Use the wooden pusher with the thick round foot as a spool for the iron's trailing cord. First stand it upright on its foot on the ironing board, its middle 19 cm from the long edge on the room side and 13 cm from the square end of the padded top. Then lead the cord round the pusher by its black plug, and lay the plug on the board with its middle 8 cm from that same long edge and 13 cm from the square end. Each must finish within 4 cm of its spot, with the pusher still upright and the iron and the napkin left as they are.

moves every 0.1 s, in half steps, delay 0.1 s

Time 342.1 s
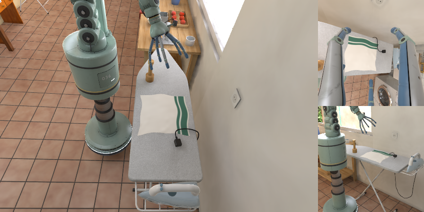C551 R532651446543581461436496423182t500400692i595469692m559581692r441581692l405469692e465552458

hold
R497504511502502499500t500506500i494502500m497495500r503495500l506502500
R490508527503506501500t500512500i489504500m493491500r507491500l511504500
R483516550507514500500t500511500i489503500m493491500r507491500l511503500
R478522569512524500500t500508500i490503500m494491500r506491500l510503500
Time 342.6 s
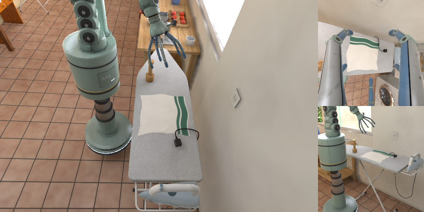C551 R530653452541582461432498427164t500412692i584473692m552572692r448572692l416473692e467553460

R472526579513530499500t500505500i490503500m494491500r506491500l510503500
R470526578513534499500t500505500i490503500m494491500r506491500l510503500
R468526575513536499500t500506500i490503500m494491500r506491500l510503500
R469526569513538499500t500508500i490503500m494491500r506491500l510503500e533512548
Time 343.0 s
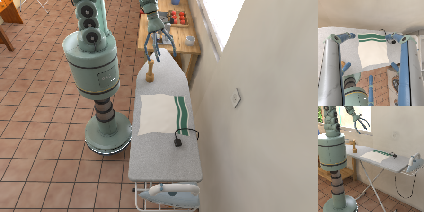C551 R523658468532586461417506445140t500420692i571477692m544560692r456560692l429477692e474556468

R467526570513538499500t500508500i490503500m494491500r506491500l510503500
R461526572512536500500t500509500i489503500m493491500r507491500l511503500
R458526574512534500500t500509500i489504500m493491500r507491500l511503500
R455528573509532499500t500509500i489504500m493491500r507491500l511504500
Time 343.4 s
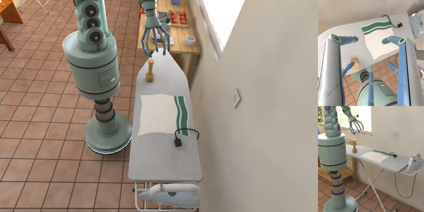C551 R514664483522590461405510470112t500432692i557482692m535548692r465548692l443482692e479559479

R458524562506522499500t500509500i489504500m493491500r507491500l511504500
R466518545503512501500t500510500i495502500m497496500r503496500l505502500
R480510526t500510500i495502500m497496500r503496500l505502500
Rt500510500
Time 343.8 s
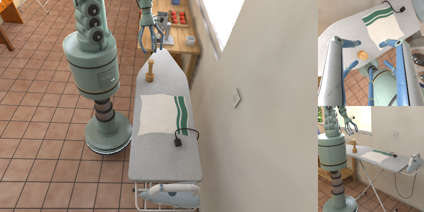C551 R507668493518590461402511481091t500445692i547485692m529540692r471540692l453485692e481561488

Rt500505500i491503499m494492499r506492499l509503499
Rt500520496i471510493m482475493r518475493l530510493
Rt500504499i498501499m499498499r501498499l502501499
R500502500t500497501i512496502m507510502r493510502l488496502
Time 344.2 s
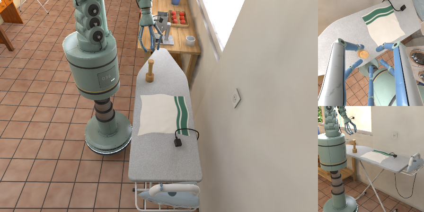C551 R507668493518591461402511481052t500461690i528491688m517523688r483523688l473491688e481561488

R500512500e498508504
R500528500e498524504
R500542500t500499500e498540501
R500548500e500546500
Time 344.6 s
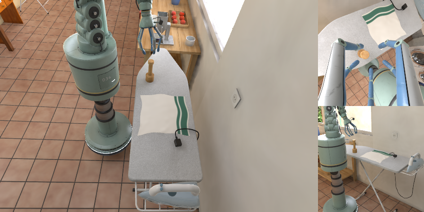C551 R507674493518591461402511481081t500453692i545485692m527538692r473537692l455486692e481565489

R500544500e499544498
R501532502e498536497
R500516500
hold
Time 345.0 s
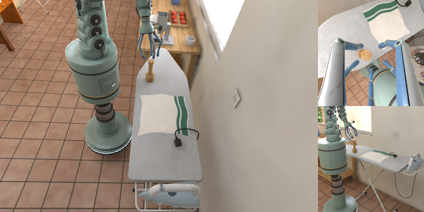C551 R507681493518591462402511481081t500453692i545485692m527538692r473538692l455486692e481573488

hold
hold
hold
hold
Re497496506
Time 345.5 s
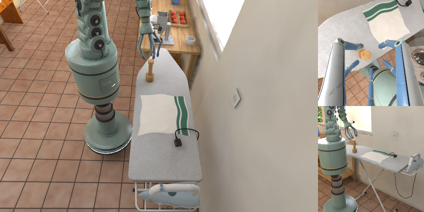C551 R507681493518591461402511481081t500453692i545485692m527538692r473538692l455486692e481573488

Re492488514
Re491486519
Re491486519
R505506501t500505500i495501500m498497500r502497500l504501500
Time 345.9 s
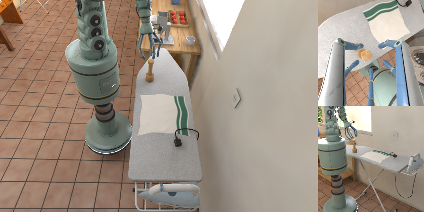C551 R507681493518590461402511481081t500453692i545485692m527538692r473538692l455486692e479570492

R514514504t500513498i484505497m490486497r510486497l516505497
R515526505t500502500i498501500m499498500r501498500l502501500
R509540504t500498501i502499501m501502501r499502501l498499501
R504548502e514522531
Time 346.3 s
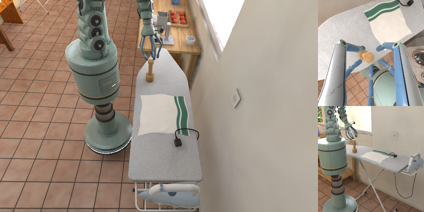C551 R509686494517591461402511481070t500458692i539487691m524533691r476533691l461487691e482573496

R503550501
R502550499
R499550498
R498544501
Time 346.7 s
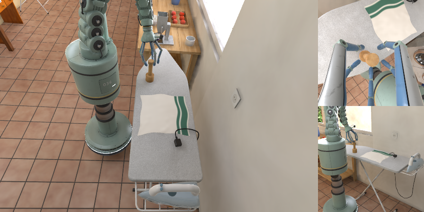C551 R509697494517590461402511481072t500457692i540487692m525534692r475534692l460487692e486579503

R500534500
R500524500
hold
hold
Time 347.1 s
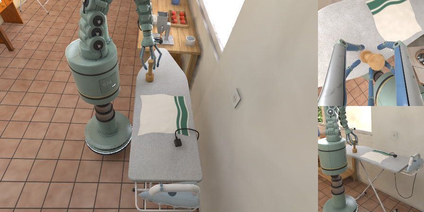C551 R509702494518590461402511481072t500457692i540487692m525534692r475534692l460487692e487582506

hold
hold
Rt500504500i497501500m498497500r502497500l503501500
Rt500506500i495502500m497496500r503496500l505502500
Rt500506500i495502500m497496500r503496500l505502500
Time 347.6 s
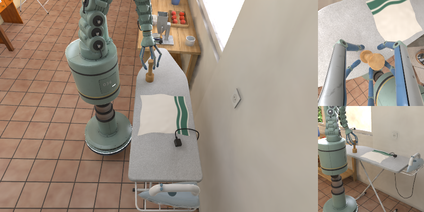C551 R509702494518591462402511481067t500460692i538488692m523532692r477532692l462488692e487582506

Rt500507500i495502500m497495500r503495500l505502500
Rt500507500i495502500m497495500r503495500l505502500
Rt500507500i495502500m497495500r503495500l505502500
Rt500507500i495502500m497495500r503495500l505502500
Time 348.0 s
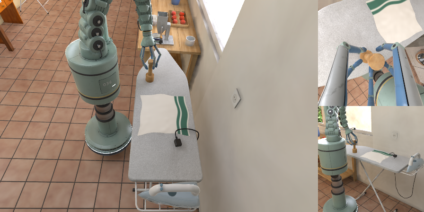C551 R509702494518591462402511481051t500469692i531490692m519526692r481526692l469490692e487582506

Rt500507500i495502500m497496500r503495500l505502500
Rt500507500i495502500m497495500r503495500l505502500
Rt500507500i495502500m497496500r503495500l505502500
Rt500507500i495502500m497495500r503495500l505502500
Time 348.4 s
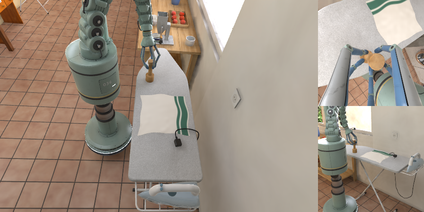C551 R509702494518591462402511481035t500479692i525492692m515521692r485520692l475492692e487582506

Rt500507500i495502500m497495500r503495500l505502500
Rt500507500i495502500m497495500r500499500l505502500
Rt500501499i495502500m499499500l505502500
Ri495502500l505502500
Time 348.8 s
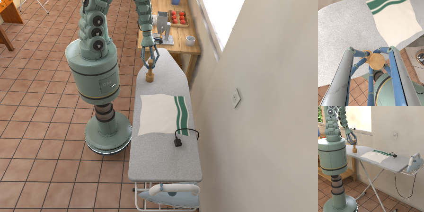C551 R509702494518591462402511481027t500485693i519494692m512517692r486519692l481494692e487582506

Rt500509497i493502497m495493497r505493497l507502497
Rt500520493i480507491m486480491r514481491l520507491
Rt500529487i467511483m477469482r522470483l533511483
Rt500531485i463512480m475465478r525466480l537512480
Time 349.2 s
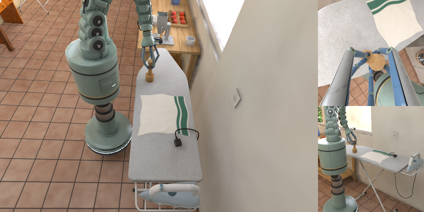C551 R509702494518591462402511481024t500487692i516495691m512516692r487517691l484495691e487582506

Rl536512481
Rm475466479r524467481
hold
hold
R499482498501500497500
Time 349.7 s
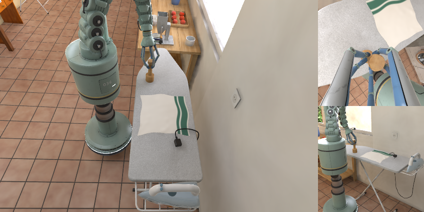C551 R509702494518591462402511481023t500487692i515495691m511516692r488517691l484495691e487582506

R501462497504498495500
R505440485505498492500
R513428471507496491500
R527434447507496489500
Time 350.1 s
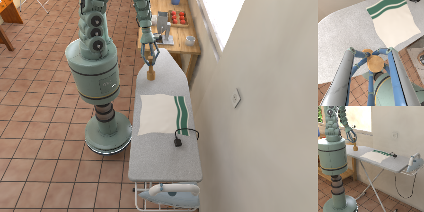C551 R511691491523591466404517479023t500487692i515495690m511516691r488517691l484495691e480573495

R540452423506494487500e464462419
R547476407505494488500i466512482m475466479l536513481e474476436
R549490402502492487500
R547498398500492488500
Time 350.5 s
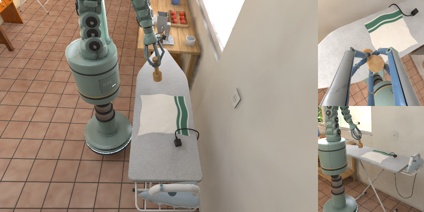C551 R521684474533590471407527475023t500487692i515495690m511516691r488517691l484495691e475568481

R542500398500492488500i466512482m474466479l535513481
R537500397497492488500i466512482m474466479l535513481e502504499
R529500399497492490500i466512482m474466479l535513481e509508472
R524502400496494493500i466512482m474466479r525467481l535513481e508510419
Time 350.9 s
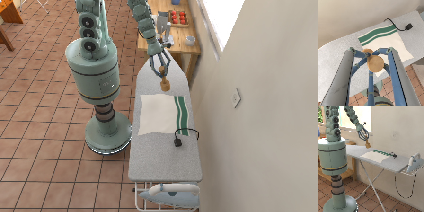C551 R529685452541587472411533470023t500487692i515495690m511516691r488517691l484495691e476568477

R529498395496494493500i466512482m474466479r525467481l535513481e502512385
R527496393494492494500i466512482m474466479r525467481l535513481e498514387
R526496394492492495500i466513482m474466479r525467481l535513481e498514402
R522498392494494497500i466513482m474466479r525467481l535514481e501514416
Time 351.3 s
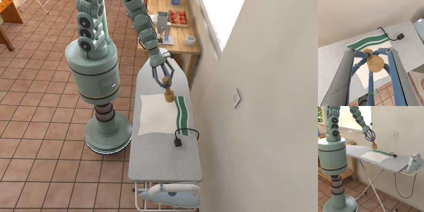C551 R536685427546584471413534463023t500487692i515495690m511516691r488517691l484495691e477571456

R521498390495494499500i466513482m474466479r525467481l535514481e505512425
R516496389491494501500i466513482m474466479r525467481l535514481e506512436
R511498389492496502500i466513482m474466479r525467481l535514481
R507496387493496504500i466513482m474466479r525467481l535514481
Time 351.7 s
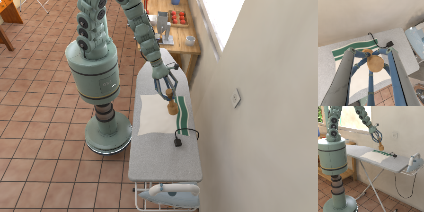C551 R539685407545584469414531459023t500487692i515495690m511516691r488517691l484495691e480573443

R507496387495496508500i466513482m473467479r525467481l535514481
R505494386495496508500i466513482m473467478r525467481l535514481
R504496389496496509500i466513482m473467478r525467481l535514481
R498494387498496508500i467513482m473467479r525467481l535514481
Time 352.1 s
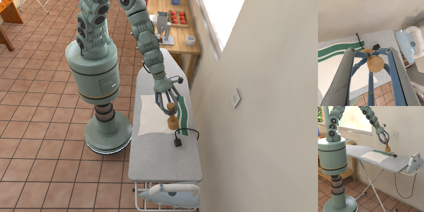C551 R539685383539587469413523456023t500487692i515495690m511516691r488517691l484495691e487577436

R495496389499496510500i467513482m474467479r525467481l535514481
R494498387502496511500i467513482m474467479r525467481l535515481
R493506393502496511500i467513482m473467479r525467480l535515481
R496522407502498508500i467513482m473467479r525467480l535515481
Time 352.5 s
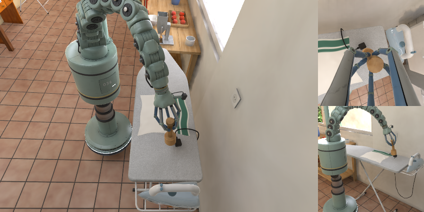C551 R536686360529591470412513455023t500487692i514495690m511516691r488517691l484495691e488586421

R498540427501500506500i467513482m473467479r525467480l535515481e492546412
R504546456502500503500i467513482m473467479r525467480l535515481
R506542483502500503500i467514482m473468479r525467480l535515481
R507520496t500529486i467514482m473468479r525467480l535515481
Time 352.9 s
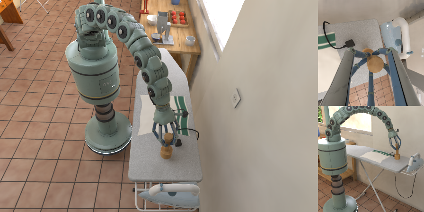C551 R534695350523593472411509455023t500487692i514495690m511516691r488517691l484495691e487595407

R505506501i467514482m473468479r525467480l535515481
Ri467514482m473467479r525467480l535515481
Ri467514482m473467479r525467480l535515481
Ri467514483m473468479r525467480l535515481
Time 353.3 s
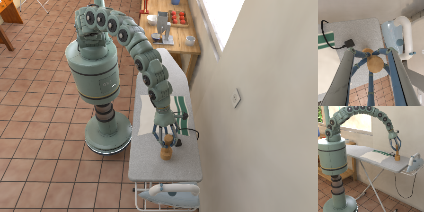C551 R535696350524593472411509455023t500487692i514495690m511516691r488517691l484495691e487596407

Ri468514483m473468479r525467480l535516481
Ri468514483m473468479r525467480l535516481
R502498499i468514483m473468479r526467480l535516481
Ri468514483m473468479r526467480l535516481
R502498499i468514483m473468479r526467480l535516481
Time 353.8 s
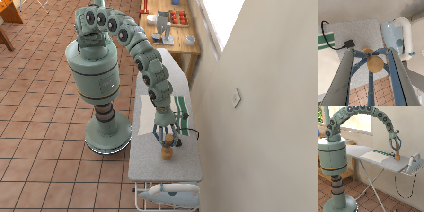C551 R535696350524593472411509455023t500487692i514495690m511516691r488517691l484495691e487596407

Ri468514483m472468479r526467480l535516481
Ri468514483m472468479r526467480l535516481
Ri468514483m472468479r526467480l535516481
R500500500i468514483m472468479r526467480l535516481
R500504500503500501500i468514483m472468479r526467480l535516481
R501508502504500502500i468514483m472468479r526466480l535516481
R501512502505500504500i468514483m472468479r526466480l535516481
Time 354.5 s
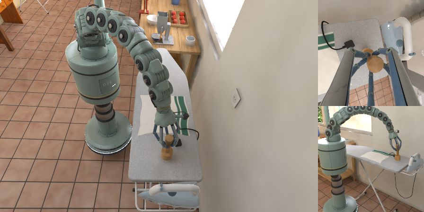C551 R536696350523593473411509455023t500487692i514495690m511516691r488517691l484495691e487597405

R501512502505500504500i468514483m472468479r526466480l535516481
R502512499505500504500i468514483m472468479r526466479l534516481
R503508498502500503500t500528487i468514483m472468479r526466479l534516481
R502510499502500503500i468514483m472468479r526466479l534516481
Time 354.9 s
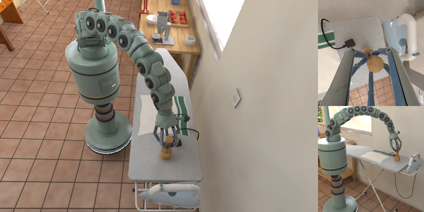C551 R536699350520595476411508455023t500487692i514495690m511516691r488517691l484495691e488600403

R498510501i468514483m472468478r526466479l534516481
R500510500503500501500i468514483m472468478r526466479l534516481
R500510500i469514483m472468478r526466479l534517481
R500512500i469514484m472468479r526466479l534517481
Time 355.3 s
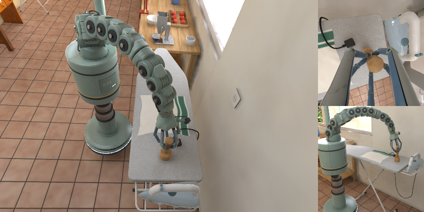C551 R536701350519596477411507456023t500487692i514495690m511516691r488517691l484495691e488602401

R500510500i469514484m472468479r526466479l534517481
R500498500i469514484m472468479r526466480l534517481
Ri469514484m472468479r526466480l534517481
Ri469514484m472468479r526466479l534517481
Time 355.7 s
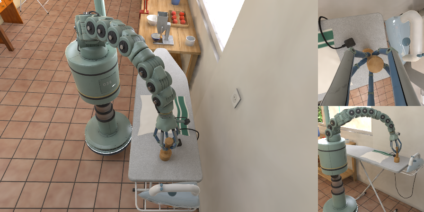C551 R536702350519596477411507456023t500487692i515495690m511516691r488517691l484495691e488603401

Ri469514484m472468479r526466479l534517481
Ri469514484m472468479r527466479l534517481
Ri469514484m472468479r527466479l534517481
Rt500527488i470514485m473469480r525467480l533516482
R501500502t500513495i485507494m486485492r513484492l516508493
Rt500499500i500500501m500500501r500500501l500500501
Ri501500500m500501500r500501500l499500500
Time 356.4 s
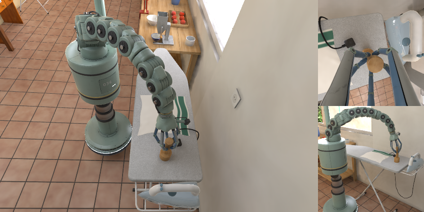C551 R536702350519596477411507456024t500487692i515495691m512516692r487517691l484495691e488603401

Rt500499500i501500500m501501500r499501500l499500500
Rt500499500i501500499m501501499r499501499l499500499
Rt500497499i502499499m501502499r499502499l498499499
Rt500489500i508497500m504506500r495506500l491497500
Rt500484500i514496501m507510500r493510500l486496501
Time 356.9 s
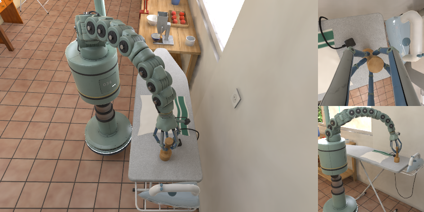C551 R536702350519596477411507456032t500482692i518494690m514519691r485521691l481494691e488603401

Rt500483500i517495501m509513500r491513500l484495501
Rt500486499i515495500m508512500r492511500l486495500
Ri508497500m504506500r496506500l493498500
Rm501501500r499501500
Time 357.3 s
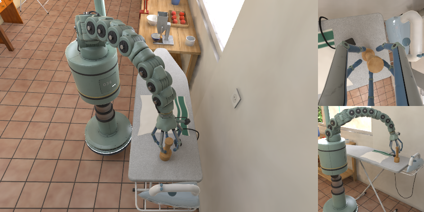C551 R536702350519596477411507456071t500461691i538488691m525534692r474535692l461487692e488603401

Rr501498500
Rr502498500
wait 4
R499502498
hold
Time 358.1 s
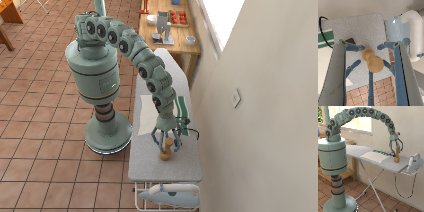C551 R536702350519596477411507456071t500459691i539487692m525534692r476534692l461487692e488603401

hold
hold
R500484500
R500466500
R501446502
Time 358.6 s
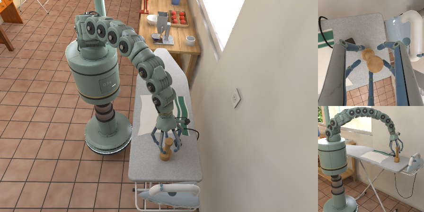C551 R536700350519596477411507456071t500459691i539487692m525534692r476534692l461487692e488600402

R500434500
R500426500
R498428501
R500444500
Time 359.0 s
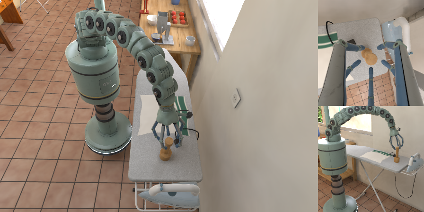C551 R536684350519595477411507455071t500459691i539487692m525534692r476534692l461487692e487591404

R500464500
R500482500
hold
hold
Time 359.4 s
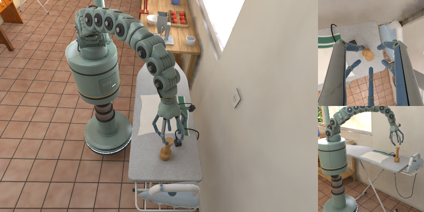C551 R536679350519596477411507456071t500459691i539487692m525534692r476534692l461487692e486589404

hold
R512498512500504500500t500498500i502499500m500501500r499501500l498499500
R524496525499508498500
R541496541500514496500i501500500
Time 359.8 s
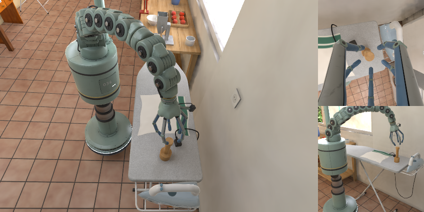C551 R537679352519596477410507457072t500458691i540487692m525534692r475534692l460487692e488589406

R551496551501518495500
R557500557502524492500
R561506559502528492500
R555522558501534490500
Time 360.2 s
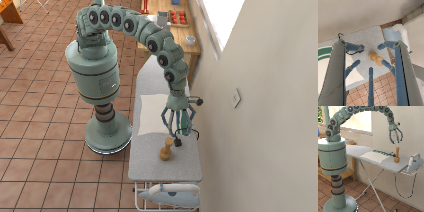C551 R548679362520595475405512471073t500457691i541487692m525534692r475535692l459487692e495588415

R550542549502538487500
R533562536504540486500
R522572522503540485500
R505582509502534487500
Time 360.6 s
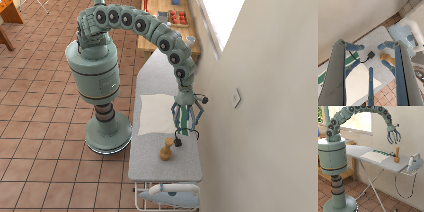C551 R557688371520594471402521498073t500457691i541487692m525534692r475535692l459487692e502595422

R497584499501526490500
R488582488500514493500
R484574484501506497500
R483556482
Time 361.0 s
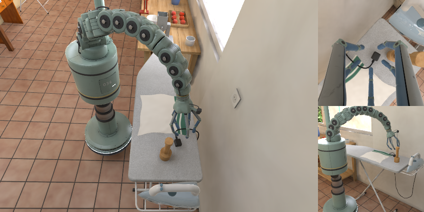C551 R556706371521593469405526514073t500457691i541487692m525534692r475535692l459487692e504605420

R486540488
R490522494498498501500
hold
hold
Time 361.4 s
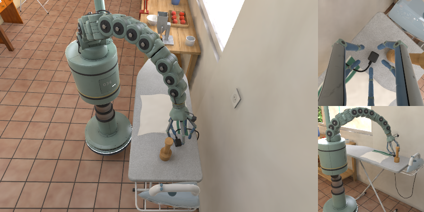C551 R554713368521593469404526514073t500457691i541487692m525534692r475535692l459487692e504608418

R502500499
hold
R499506498
R497514495501500497500e492514491
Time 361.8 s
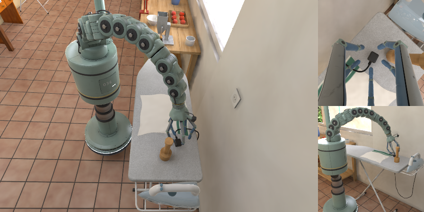C551 R554713368521593469404526514073t500457691i541487692m525534692r475535692l459487692e504608418

R497522490
R494528490
R493530492500500500500
R492530495
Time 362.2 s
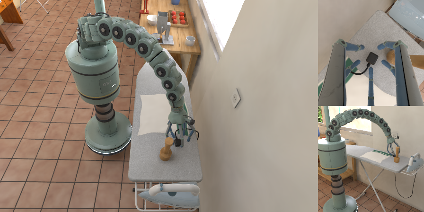C551 R553718366522593469405527514073t500457691i541487692m525534692r475535692l459487692e503613415

R496530498
R498530501
R500522500
R500510500
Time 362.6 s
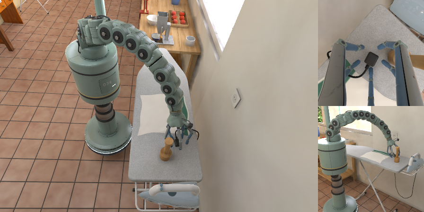C551 R552724366521593469405527514073t500457691i541487692m525534692r475535692l459487692e503617414

hold
hold
Rt500502500i497501500m498497500r502498500l503501500
Rt500504500i495502500m497496500r503496500l505502500
Rm497496500r503496500
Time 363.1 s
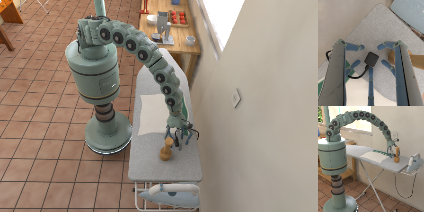C551 R552724366522593469405527514070t500458691i539487692m524533692r476533692l461487692e503617414

Rt500504501i495502500m497496500r503496500l505502500
Rt500504501i495502500m497496500r503496500l505502500
Rt500505500i495502500m497496500r503496500l505502500
Rt500506500i495502500m497496500r503496500l505502500
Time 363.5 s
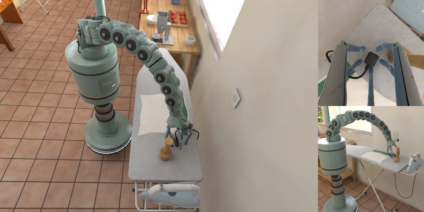C551 R552724366522593469405527514057t500464692i532490692m520527692r480528692l467489692e503617414

Rt500506500i495502500m497496500r503496500l505502500
Rt500506500i495502500m497496500r503496500l505502500
Rt500506500i495502500m497496500r503496500l501500500
Rt500506500i499500500m497496500r500499500
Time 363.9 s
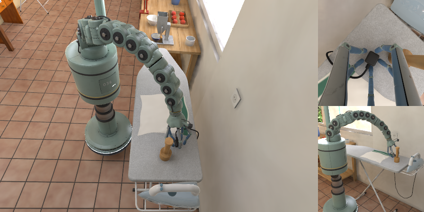C551 R553724366522593469405527514044t500472692i528491692m516522692r483524692l472491692e503617414

Rt500506500m499499500
Rt500506499i500500499
Rt500504498i493502498m496495498r504494498l506502498
Rt500511496i482506494m488484494r512484494l517506495
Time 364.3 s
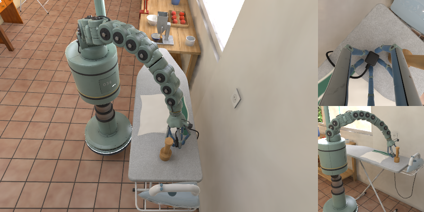C551 R553724366522593469405527514040t500478692i527491692m516522692r482524692l471491692e503617414

Rt500518493i472509490m482475488r518475489l526509490
Rt500521492i470510488m480473487r519474488l528509489
Ri470510488m480472487r518476489l526508490
Ri470510488m481474488r517477489l525508491
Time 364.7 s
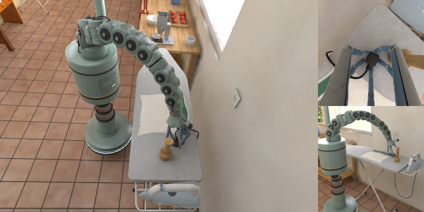C551 R553724366522593469405527514035t500480691i525492691m515521691r485520691l476492690e503617414

Ri470511488r517478489
Ri470511487r517478489l524508491
Ri470511487m481473487r518478489
Ri470511487m481473487r518478489
Ri470511487m482473487r518479489
R493494504i471511487m482473487r518479489
R484484512503500498500i471511487m482473487r518479489
R473472521505498497500i471512487m482473487r519479489
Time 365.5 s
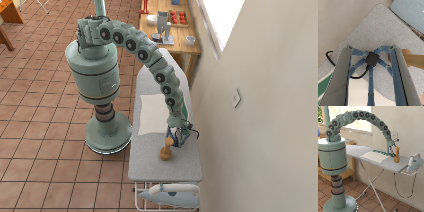C551 R552724367522593469405527514035t500480691i525492691m515521691r485520691l476492690e502615415

R462466527505498497500i471512487m482473487r519479489
R451462527505498497500i474511489m482472488r516484491l521507492
R445460525505498497500i474511489m482472488r516484491
R435464520506498499500i474511489m482472488r516484491
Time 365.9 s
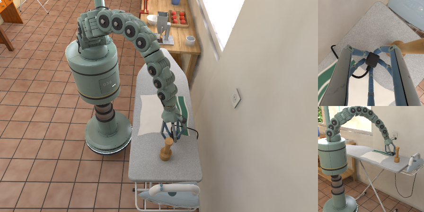C551 R543716372526593472406531514033t500481691i522493691m515521691r487518690l478493690e499603419

R428470512i474511488m482472487r517484491
R421482500502500503500t501519492i474512488m483472487r517485491
R415488485t501519492i474512488m483471487r517485491
R407500476500502507500t501519492i474512488m483471487r517485491
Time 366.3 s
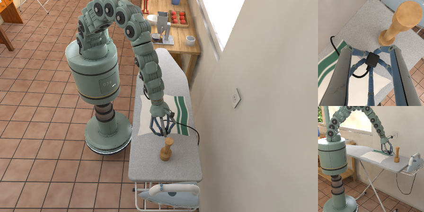C551 R528711373527593474406532514032t500481690i522493691m515521691r487518690l478493690e487593415

R404506466496502509500t501519492i474512488m483471488r517485492l520506493
R401514458494502510500t501519492i473512488m483471488r517485492
R398516453494502510500t501519492i473512488m483471488r517486492
R392518447494502510500t501519492i473512488m483471487r517486492
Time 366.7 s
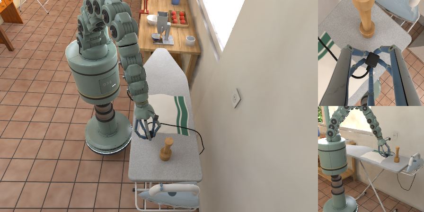C551 R507713365523593472405528515032t500481690i522493691m515521691r487518690l478493690e475593407

R389520445493500511500t501519492i473513487m483471487r517486491
R386522444494498513500t501519492i473513487m483471487r518486492l519506493
R385522447494498513500t501519492i473513487m483471487r518486492
R385520447495500512500t501519492i472513487m483471487r518487492
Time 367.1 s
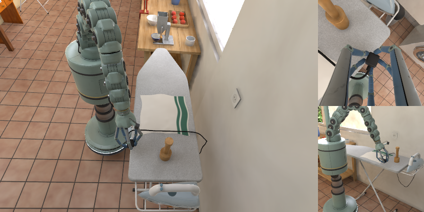C551 R484717353516593467403521513032t500481690i522493691m515521691r487518690l478493690e461596398

R383518448497500511500t501519492i472513487m484470487r518487492l518506494
R383514448497502511500t501519492i472513487m484470487r518487492
R383510451496506509500t501519492i472513487m484470487r518487492
R383506451498508508500t501519492i472514486m484470487r518487492
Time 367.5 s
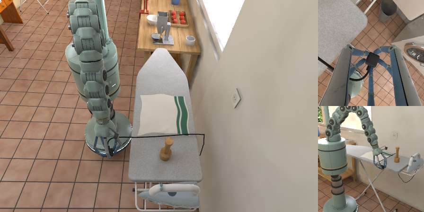C551 R459721342509593466402515514032t500481690i522493691m515521691r487518690l478493690e445600390

R380504450499510505500t501519492i472514486m484470487r518488492
R381504452499512505500t501519492i471514486m484470487r518488492l517505494
R378504451499512505500t501519492i471514486m484470487r518488493l518505494
R375502446499512505500t500521492i473509489m481474489r515480490l527509489
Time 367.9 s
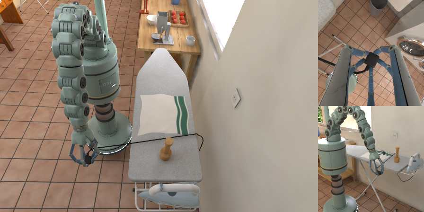C551 R434722332503594465403511522032t500480691i522493690m515521690r488517689l477493690e429603384

R381502447500512504500
R389500442499508505500
R393504440500502507500
R413500431498492508500
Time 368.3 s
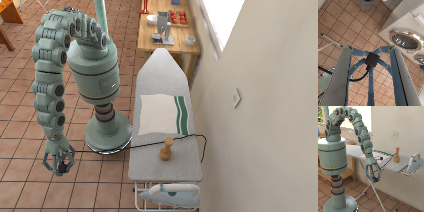C551 R409723320497594466404508528030t500481691i522493691m515521690r489515689l478493690e414609378

R444498421497480511500
R483498424499468514500
R523500437499460514500
R555498451498456513500
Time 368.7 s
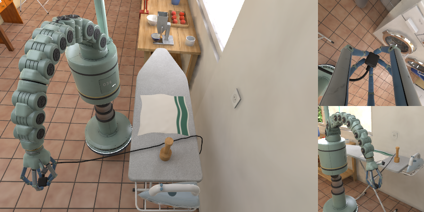C551 R401723303495594466400498509030t500481691i522493691m515521690r489515689l478493689e409618372

R574500461498454513500
R584500469498452513500
R593500477499450510500
R598500489499452510500
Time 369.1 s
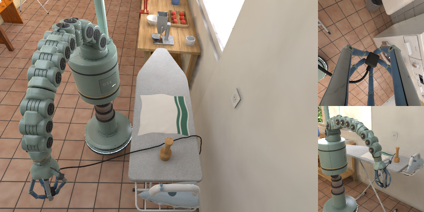C551 R415723297498594465403490479030t500481690i522493691m515521690r489515689l479493689e417623369

R601498498499456510500
R600498513498460508500
R598498524499464505500i472509487m481472488r513483491l524507491
R594498533499466505500e550486522
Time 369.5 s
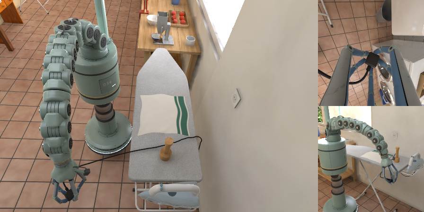C551 R436723298502593464415483450030t500481690i522493691m515521690r489515689l479493689e429622371

R595498539499468505500e550488526
R590498547499470505500
R588498550499470505500
R588496550499468505500
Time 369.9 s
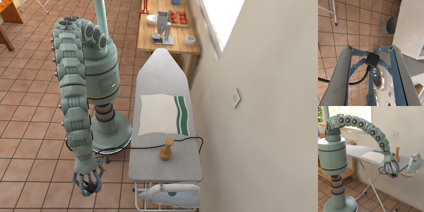C551 R456722307506593464430478432030t500481690i522493691m515521690r489515689l479493690e441618377

R588496550499468505500
R588494550500468507500e546498535
R590494549501468506500e547496533
R586496544500470504500e551494523
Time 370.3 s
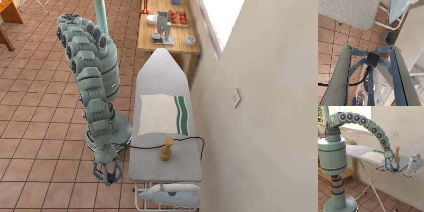C551 R477721319511593464451474417030t500481690i522493691m515521690r489515689l479493690e452617385

R580494534500472504500e546494515
R568494525502476503500e541494506
R550494514503482501500e528494497
R532496507503490501500e516498495
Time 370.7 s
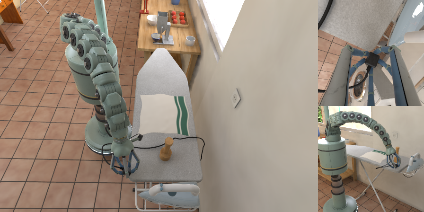C551 R491720324514593467466473410030t500481690i522493691m515521690r489515689l479493690e460615387

R513496502i472510487m481472488r514483491l523507491
R503500501500498500500m481472488r514483491
Ri472510487m481472488r514484491
Ri472510487m481472488r514484491
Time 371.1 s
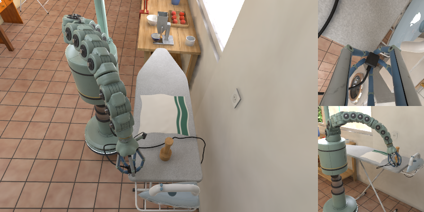C551 R494720325515594468469474409030t500481690i522493691m515521690r489514689l479493689e461615387

R500500500i472510487m481472488r514484491
Rt500519492i472510487m481471488r514484491
Ri472510487m481471488r514484491l523507491
Ri472510487m481471488r514484491l523507491
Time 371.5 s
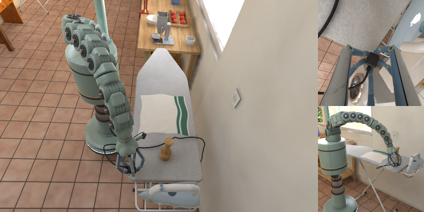C551 R493720325515594468469474409030t500481690i522493691m515521690r489515689l479493689e461615387

Ri472510487m481471487r514484491l523507491
Ri472510487m481471487r514484491l523507491
R505500501i472510487m481471487r514484491l523507491
R520498502500494500500i472510487m481471487r514484491l523507491
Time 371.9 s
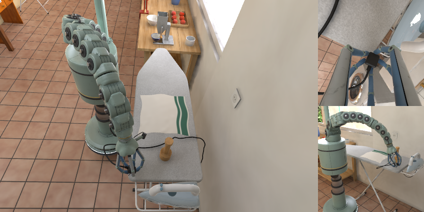C551 R494720325515594468469474409030t500481690i522493691m515521690r490514689l479493689e461615387

R540496502501488502500i472510487m482471487r514484491l523507491
R560494499503484501500i472510487m482471487r514484491l523507491
R572488497503480501500i472510487m482471487r514485491l523506491
R574478491502480499500i472510487m482471487r514485491l523506491
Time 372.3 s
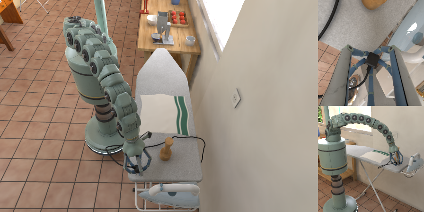C551 R507718325517594472482476405030t500481690i522493691m515521690r490514689l479493689e465618385

R572470488502484496500i472510487m482471487r514485491l523506491
R565462485500486496500i472510487m482471487r514485492l523506491
R561458485498488497500i472510487m482470487r514485492l522506491
R557450487495490496500i472510487m482470487r514485492l522506491
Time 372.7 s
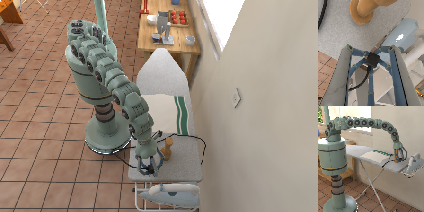C551 R521709323522594474491476403029t500481690i522493691m515521690r490514689l479493689e470623381

R555448491494490494500i472510487m482470487r514486492l522506491
R551442488492492495500i472510487m482470487r514486492l522506491e523508500
R555444491492492495500i472511487m482470487r514486492l522506491
R557450494491492496500i472511487m482470487r514486492l522506492
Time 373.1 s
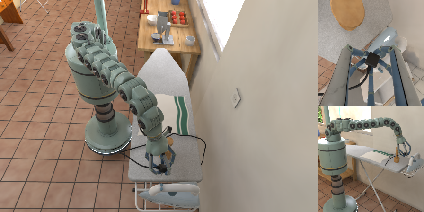C551 R531699321526592472495472404029t500481690i522493691m515521690r490514689l479493689e476625381

R558452496486490496500i471511487m482470487r514486492l522506492
R566464501485486497500t501519493i471511487m482470487r514486492l522506492
R570484505484484500500t501519493i471511486m482470487r514486492l522506491
R570514512483480503500t501519493i471511486m482470487r514486492l522506491
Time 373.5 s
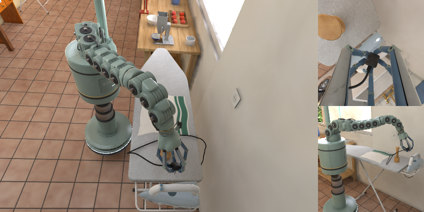C551 R545692320530589466504463407029t500481690i522493691m515521690r490514689l480493690e485624385

R564536518484478505500i471511486m482470487r514486492l522506491
R558550519484478505500i471511487m482470487r514487493l522506492
R551558523485476506500i471511487m482470487r514487493l522505492
R546560526486472511500i471511486m482469487r514487492l522505492
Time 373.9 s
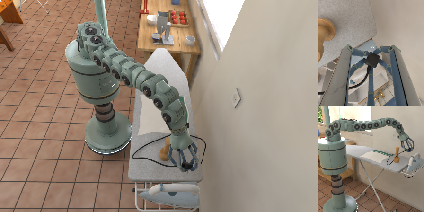C551 R557700324533586462521454414029t500481690i522493691m515521690r490514689l480493690e493630389

R543562530485466514500i471511486m482469487r514487492l522505492
R546556535484460516500i471511486m482469487r514487492l522505492e532520523
R543544542483452519500t501518493i471511486m483469487r514487492l522505492e528514523
R544530551483444522500t501518493i471511486m483469486r514487492l521505491e529502525
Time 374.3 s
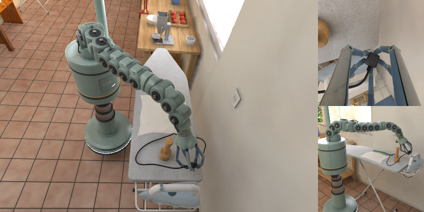C551 R566712332534586462550450429029t500481690i522493691m515521690r490514689l480493690e500636394

R538518549483438522500t501518493i471511486m483469486r514487492l521505491e527496521
R531510552484436524500t501518493i471511486m483469487r514487493l521505492
R524506553485436525500t501518493i471511486m483469487r514488493l521505492
R520498553486436524500t501518493i471511486m483469487r514488493l521505492e517488518
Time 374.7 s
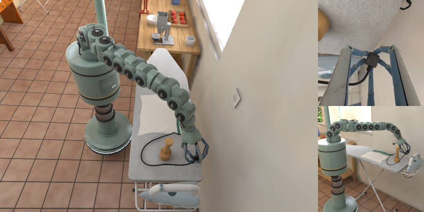C551 R573715343535588467583455466029t500481690i522493691m515521690r490514689l480493690e504636399

R517502557489436525500t501518493i471511486m483469487r514488493l521505492
R510500557489436525500t501518493i471511486m483469487r514488493l521505492
R501504557489436525500t501518493i471511486m483469487r514488493l521505492
R495500559486436524500t501518493i471511486m483469487r514488493l521505492
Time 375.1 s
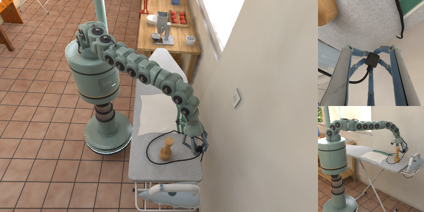C551 R575716356532591475595470512029t500481690i522493691m515521690r490514689l480493690e506634402

R490500557485436523500t501518493i471511486m483469486r514488493l521505492
R480500553484436521500t501518493i471511486m483469486r514488493l521505492
R470500552482436520500t501518493i471511486m483469486r514488493l521505492
R461498548479436519500t501518493i471511486m483469486r514488493l521504492
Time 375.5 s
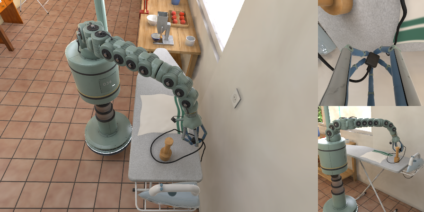C551 R571716367529593477581489557029t500481690i522493691m515521690r490514689l480493690e504625407

R455498543474436520500t501518493i471511486m483469486r514489493l521504492
R449502539474438520500t501518493i470511486m483469486r514489493l521504492e477460551
R440506536474440522500t501518493i470511486m483469486r514489493l520504492e488456565
R436504526472440523500t501518493i471511486m483469486r514489493l520504492e495460570
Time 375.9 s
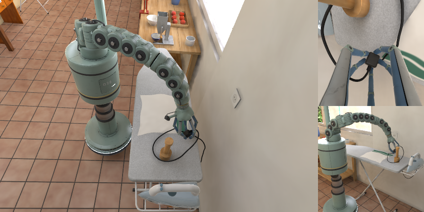C551 R559717376527592471542516589029t500481690i522493691m515521690r490514689l480493690e499616418

R434502518473440525500t501518493i471511486m483468486r514489493l520504492e497468569
R433506512474442527500t501518493i470511486m483468486r514489493l520504492e501480564
R432506507473442530500t500520492i472509488m480473488r513482491l524508490e509486562
R428506501475444533500e515486549
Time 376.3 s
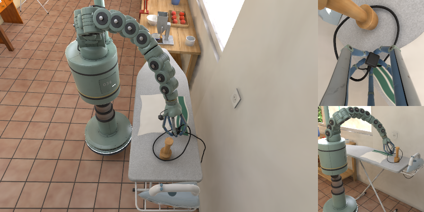C551 R545718377525590465503535594029t500481690i522493691m515521690r490514689l480493690e498612432

R428504496477444537500e517480536
R426504497478446538500e522476522
R426506497479450540500
R427506494482452541500
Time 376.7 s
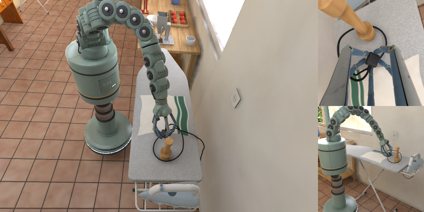C551 R529719374516590459458544579029t500481690i522493691m515521690r490513689l480494690e501608435

R432504482484454540500
R436506470487456540500
R445504458489452541500
R456502445494458536500
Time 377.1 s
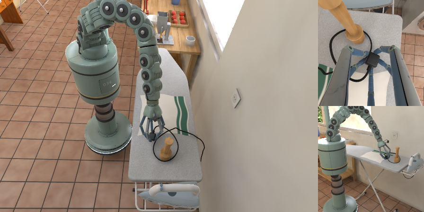C551 R515720367506588454424534555028t500481690i522493691m515521690r491513689l480494690e499607432

R469504435496464528500
R477504430498468524500
R482504434501472521500
R491500445499480514500
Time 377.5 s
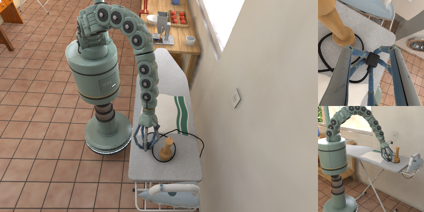C551 R509721353500588453408518534028t500481690i523493691m515521690r491513689l481494690e495608417

R494502462500486507500
R497502483499492503500
hold
R500498500
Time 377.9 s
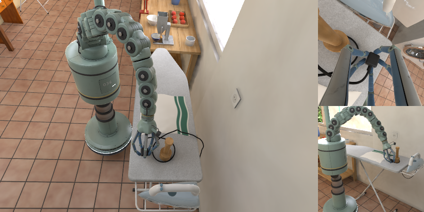C551 R508721347500588453405515528028t500481690i523493691m515521690r491512689l481494690e493609411

hold
hold
R500504500499504498500
R500508500500512496500
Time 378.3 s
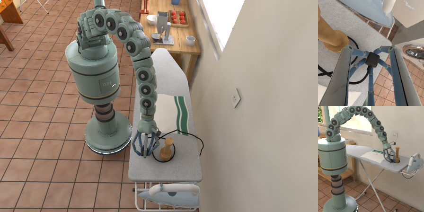C551 R508721347500588453406516529028t500481690i523493691m515521690r491512688l481494690e493609411

R500510500501518490500i471509487m481472488r511485491
R500510500500520488500
R500510500500522488500
R500510500499524487500
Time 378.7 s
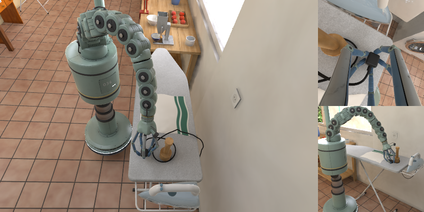C551 R508724347500588453412522542028t500481690i523493691m515521690r491512688l482494689e494611411

R500508500499524487500m481472488r511485492l521506491
R498508501500520488500
R500510500500514493500
R500512500m481472488r511486492l521506491
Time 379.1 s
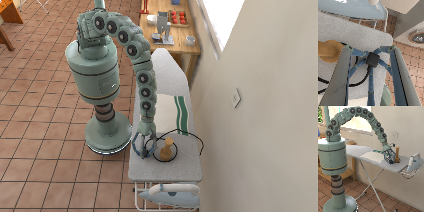C551 R508726347500588453421529555028t500481690i523493691m515521690r491512688l482494689e493613411

R500510500m481472488r511486492l521506491e505504488
R498512501500500500500m481471488r511486493l521506491
R499512503m481471488r511486493l521506491
R500498500r511485492l521507490
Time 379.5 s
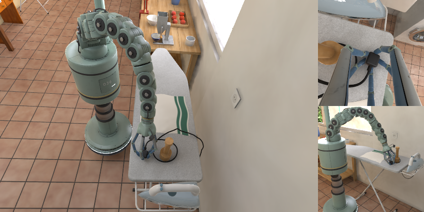C551 R508727347500588453422529555026t500481690i523493691m515521690r492511688l483495689e494614410

R501498502
hold
hold
hold
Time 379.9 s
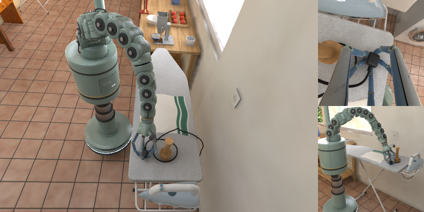C551 R508727347500588453422529555026t500481690i523493691m515521690r492511688l484495689e494614410

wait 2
Rm480473488r510486492l519506491
Rt500510496i482506492m487482493r504494496l510503495
Rt500491500i502499498m500499499r492511502l491497501
Rt500479502i516495500m509512501r484522504l478493503
Rt500477502i518494501m510514501r483523504l476492503
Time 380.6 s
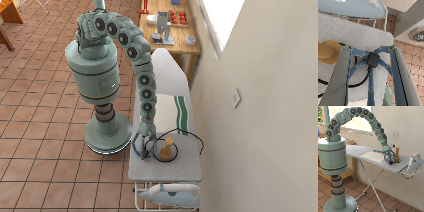C551 R508727347500588453422529555035t500475690i524492690m516521690r488516689l479493689e494613410

R500500500t500486500m509512501l485495501
Rt500497500i504499500m503504500r492511501l496499500
Rr492511501
Rr492511502
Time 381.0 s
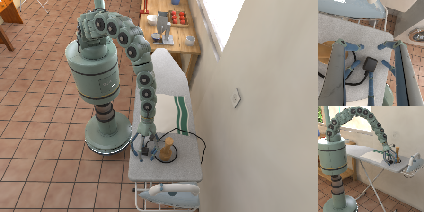C551 R508726347500588453422529555069t500457691i540487692m525535691r479529690l459487691e494613410

Rr491512502
R498502501r491512503
Rr490513503
R498502501r490514503
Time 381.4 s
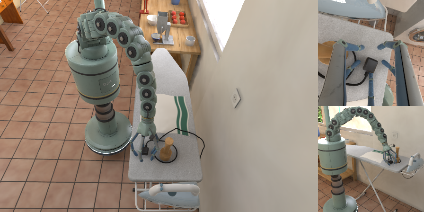C551 R508726347500588453422529555070t500458692i540487691m525535691r478531690l460487691e494613410

R499500503
R499500503r490514503
R498498501r490514502
R498496501
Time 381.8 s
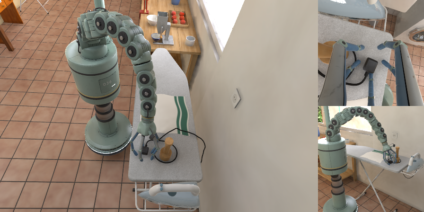C551 R508725347500588453422529555072t500458692i540487691m525535691r476533691l460487691e494612410

R498494501
R500490500
R498482501r495507501
R496470505r498503501
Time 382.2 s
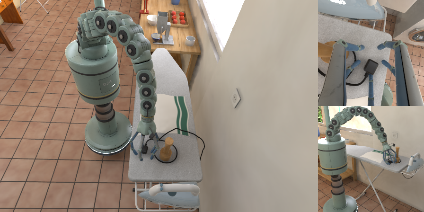C551 R508723348500588453422529555081t500458692i540487691m525535691r468545693l460487691e494610411

R492454510r502498500
R488442514r504495500
R479432515r505494499
R472422512r505493499
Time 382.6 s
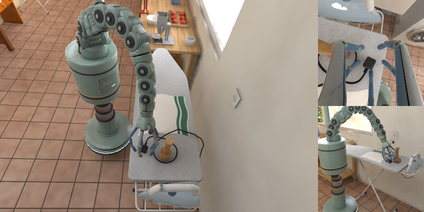C551 R506713350500588452422530555079t500458692i540487691m525535691r470542693l460487691e491599414

R463424512r504494499
R458426511
R461436509e448438503
R466446509e452448501
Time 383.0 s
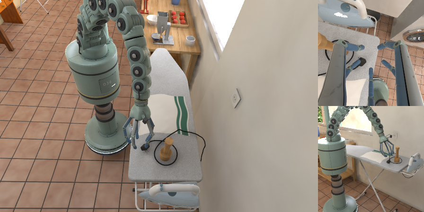C551 R498697352501588452422530554073t500458692i540487691m525535691r474535692l460487691e481584417

R474460506
R481470504
R491486501
hold
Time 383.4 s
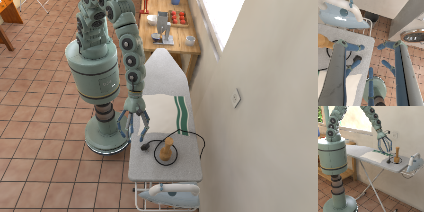C551 R493690354500588453422530555073t500458692i540487691m525535691r475535692l460487691e476579418

hold
hold
hold
R500500500
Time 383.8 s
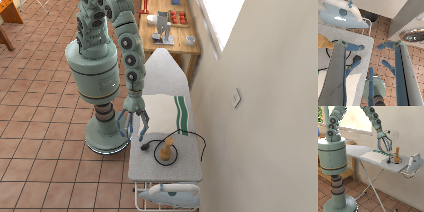C551 R493689353500588453422529555073t500458692i540487691m525535691r475535692l460487691e476579418

R503502501
R509510504502502496500
R519522505502502492500
R531536509504502484500
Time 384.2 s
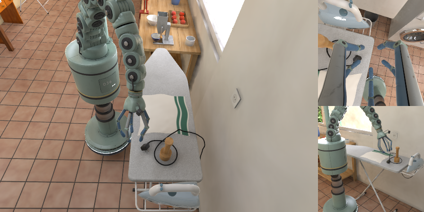C551 R495692354502589454423531556073t500458692i540487691m525535691r475535692l460487691e477580417

R539546512506502478500
R542552512507502473500
R541556511508502470500
R531560509507502473500
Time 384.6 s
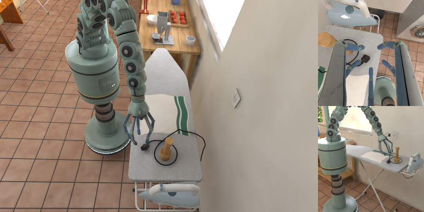C551 R504701356514589457429539559073t500458692i540487691m525535691r475535692l460487691e478587413

R518562508507502477500
R509552507
R504534502
R499518503501500497500
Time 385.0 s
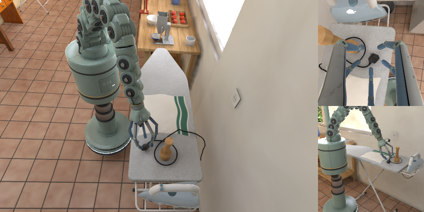C551 R508712358524589460435545561073t500458692i540487691m525535691r475535692l460487691e479595410

hold
hold
R500500500
hold
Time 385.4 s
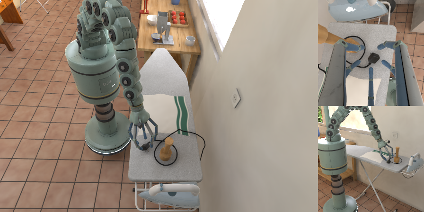C551 R508713358525588460436546561073t500458692i540487691m525535691r475535692l460487691e479596409

R500508500
R500518500
R498526501
R498528501
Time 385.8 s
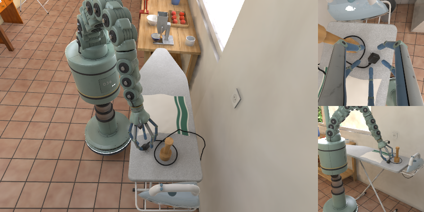C551 R508716358525588461436546562073t500458692i540487691m525535691r475535692l460487691e480599409

R498528501
R500528500
R500528500
R501526502
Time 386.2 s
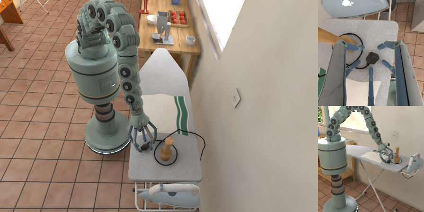C551 R508722358525588461436546562073t500458692i540487691m525535691r475535692l460487691e483604409

R499518503
R498508501
hold
hold
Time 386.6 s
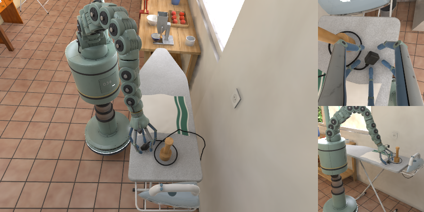C551 R508725358525588461436546561073t500458692i540487691m525535691r475535692l460487691e484607409

Rt500501500r501499500
Rt500505500i495502500m497496500r503495500l505502500
Rt500505500
Rt500506500i495502500m497496500r503495500l505502500
Rt500506500i495502500m497496500r504495500l505502500
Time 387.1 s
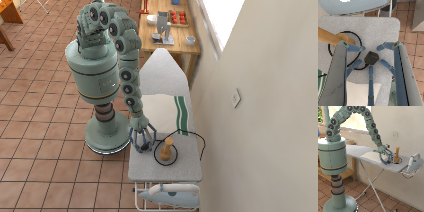C551 R508725358525588461436546561060t500465692i535489691m522530691r479529692l466489691e484607409

Rt500506500i495502500m497496500r503495500l505501500
Rt500506500i495502500m497496500r504495500l505501500
Rt500506500i495502500m497496500r504495500l505501500
Rt500506500i495501500m497496500r504495500l505501500
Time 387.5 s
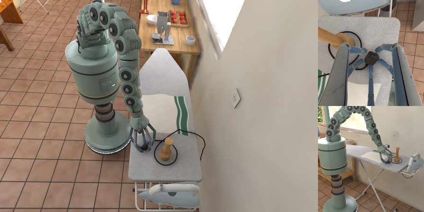C551 R508725358525588461436546561047t500472692i528491691m519525691r483524692l471491691e484607409

Rt500506500i495501500m497497500r504495499l505502500
Rt500506500i495502500m497497500r501499499l501500500
Rt500501500i500500499m497496501
Rt500503499i497501499m499499500r502497499l503501499
Rt500508497i489503497m495493497r507490497l512504497
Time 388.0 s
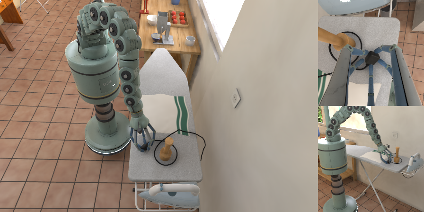C551 R508725358525588460436546561040t500476692i527491691m516522692r484522692l473491692e484607409

Rt500514495i482506494m490487494r512484494l518506494
Rt500516495i478507493m488483493r513482493l521507493
Rt500515495m488484493
Ri478507492
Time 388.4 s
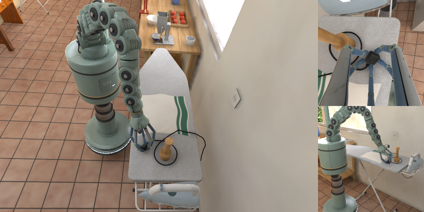C551 R508725358525588460436546561036t500479691i526492691m515521691r486520691l475492691e484607409

Ri479507493
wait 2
R500492496
R498484489498498501500
R498486480499492503500
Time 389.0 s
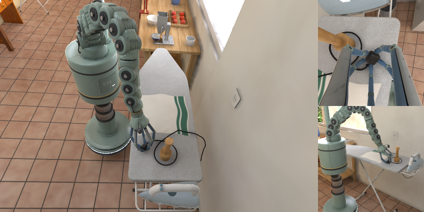C551 R508724358525588460436546561036t500479691i526492691m515521691r486520691l475492691e483605408

R498492473498490504500
R498496469498488504500
R498496469497488502500
R497502472497490502500
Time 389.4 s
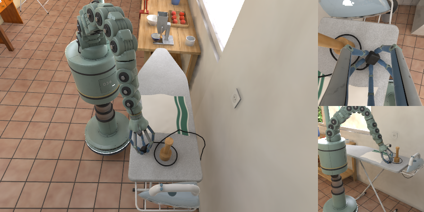C551 R508722352526589461430545556036t500479691i526492691m515521691r486520691l475492691e478605401

R495510475497492502500
R498512485
R499512491498498501500i478507492m489483493r512484493l519506493
R501508497
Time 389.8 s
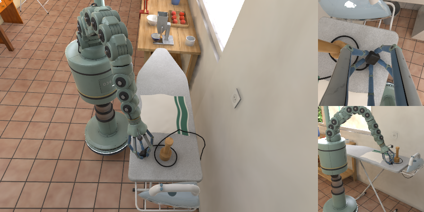C551 R507724348527588461427545552036t500479691i526492691m515521691r486520691l475492691e476608398

Rm489483493
Ri479507493m489483493r512485494
Rm489483493r512485494
Rm489483493r512485494l519505494
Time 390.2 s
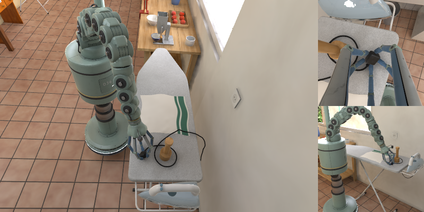C551 R507725348527588461427545551036t500479691i526492691m515521691r486520691l475492691e477608398

Rt500507498i489504497m494491497r506492497l510503497
Rt500500499i500500501m500500501r500499500l501500500
Rt500499500i501500500m501501500r499501500l499500500
Rt500499500i501500500r499501500l499500500
Rt500498500i501500499m501501499r499501500l498499500
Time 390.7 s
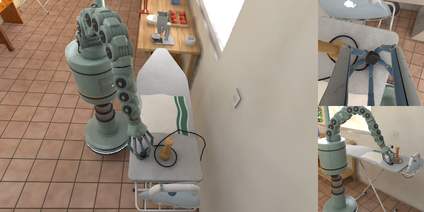C551 R507725348526588461427545551040t500476692i528491692m517523691r484521691l473491691e477608399

Rt500498500i502499500m501502500r499502500l498499500
Rt500490500i508498500m505507500r495506500l492498500
Rt500485500i512496500m508511500r492510500l488496500
Rt500486500i511496500m507510500r493510500l488496500
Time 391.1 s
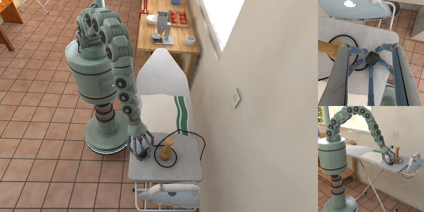C551 R507725348526588461427545551059t500465692i536488692m522530691r480528692l465489692e477608398

Ri505498500m503505500l494498500
Ri501500500l499500500
hold
hold
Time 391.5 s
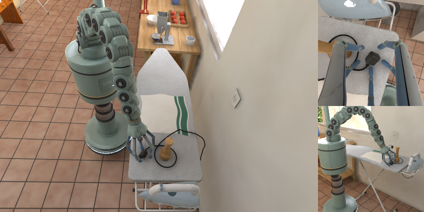C551 R507725348526588461427545551072t500458692i541487692m525535691r476534692l460487692e477608398

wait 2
R500498500
hold
R500498500
R500498500
R500496500
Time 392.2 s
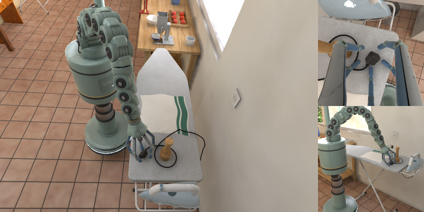C551 R507725348526588461427545551072t500458692i541487692m525535691r475534692l460487692e476608398

R500494500
R500492500
R500486500
R498474501
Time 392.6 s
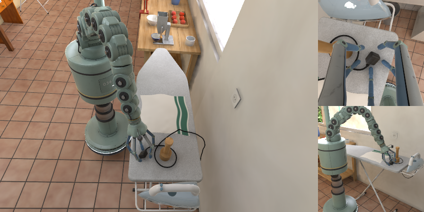C551 R507723348526588461427545551072t500458692i541487692m525535691r475534692l460487692e476606399

R498458501
R497442502
R493430504
R482424506
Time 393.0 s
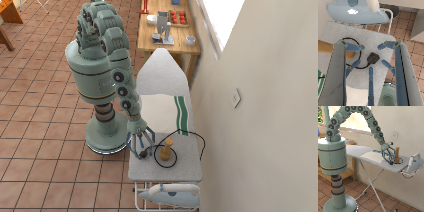C551 R506713348527588461427545551072t500458692i541487692m525535691r475534692l460487692e470596400

R476418507e423442511
R467420508e417448512
R468422505e424454517
R468434505e438460518
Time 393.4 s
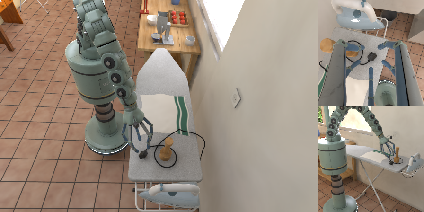C551 R501696349527588460427545551072t500458692i541487692m525535691r475534692l460487692e454585403

R474446504
R480460502
R488474500
hold
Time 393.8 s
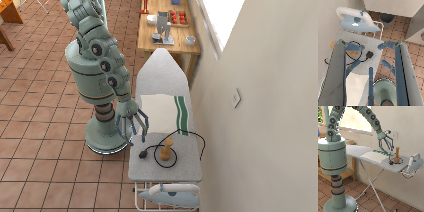C551 R496686350527588461427545551072t500458692i541487692m525535691r475534692l460487692e446579406

hold
R500500500
hold
hold
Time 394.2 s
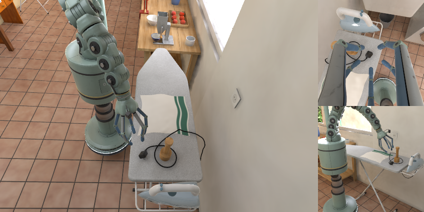C551 R496685350527588461427545551072t500458692i541487692m525535691r475534692l460487692e446579406

hold
hold
hold
hold
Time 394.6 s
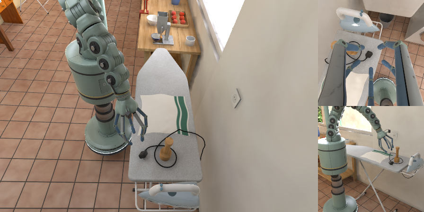C551 R495685350526588461427545551072t500458692i541487692m525535691r475534692l460487692e446579406

hold
hold
hold
hold
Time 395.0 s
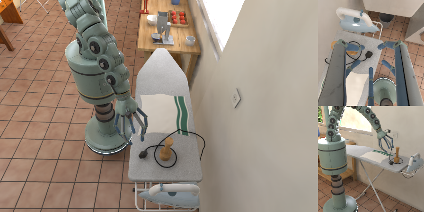C551 R495685350526588461427545551072t500458692i541487692m525535691r475534692l460487692e446579406

done
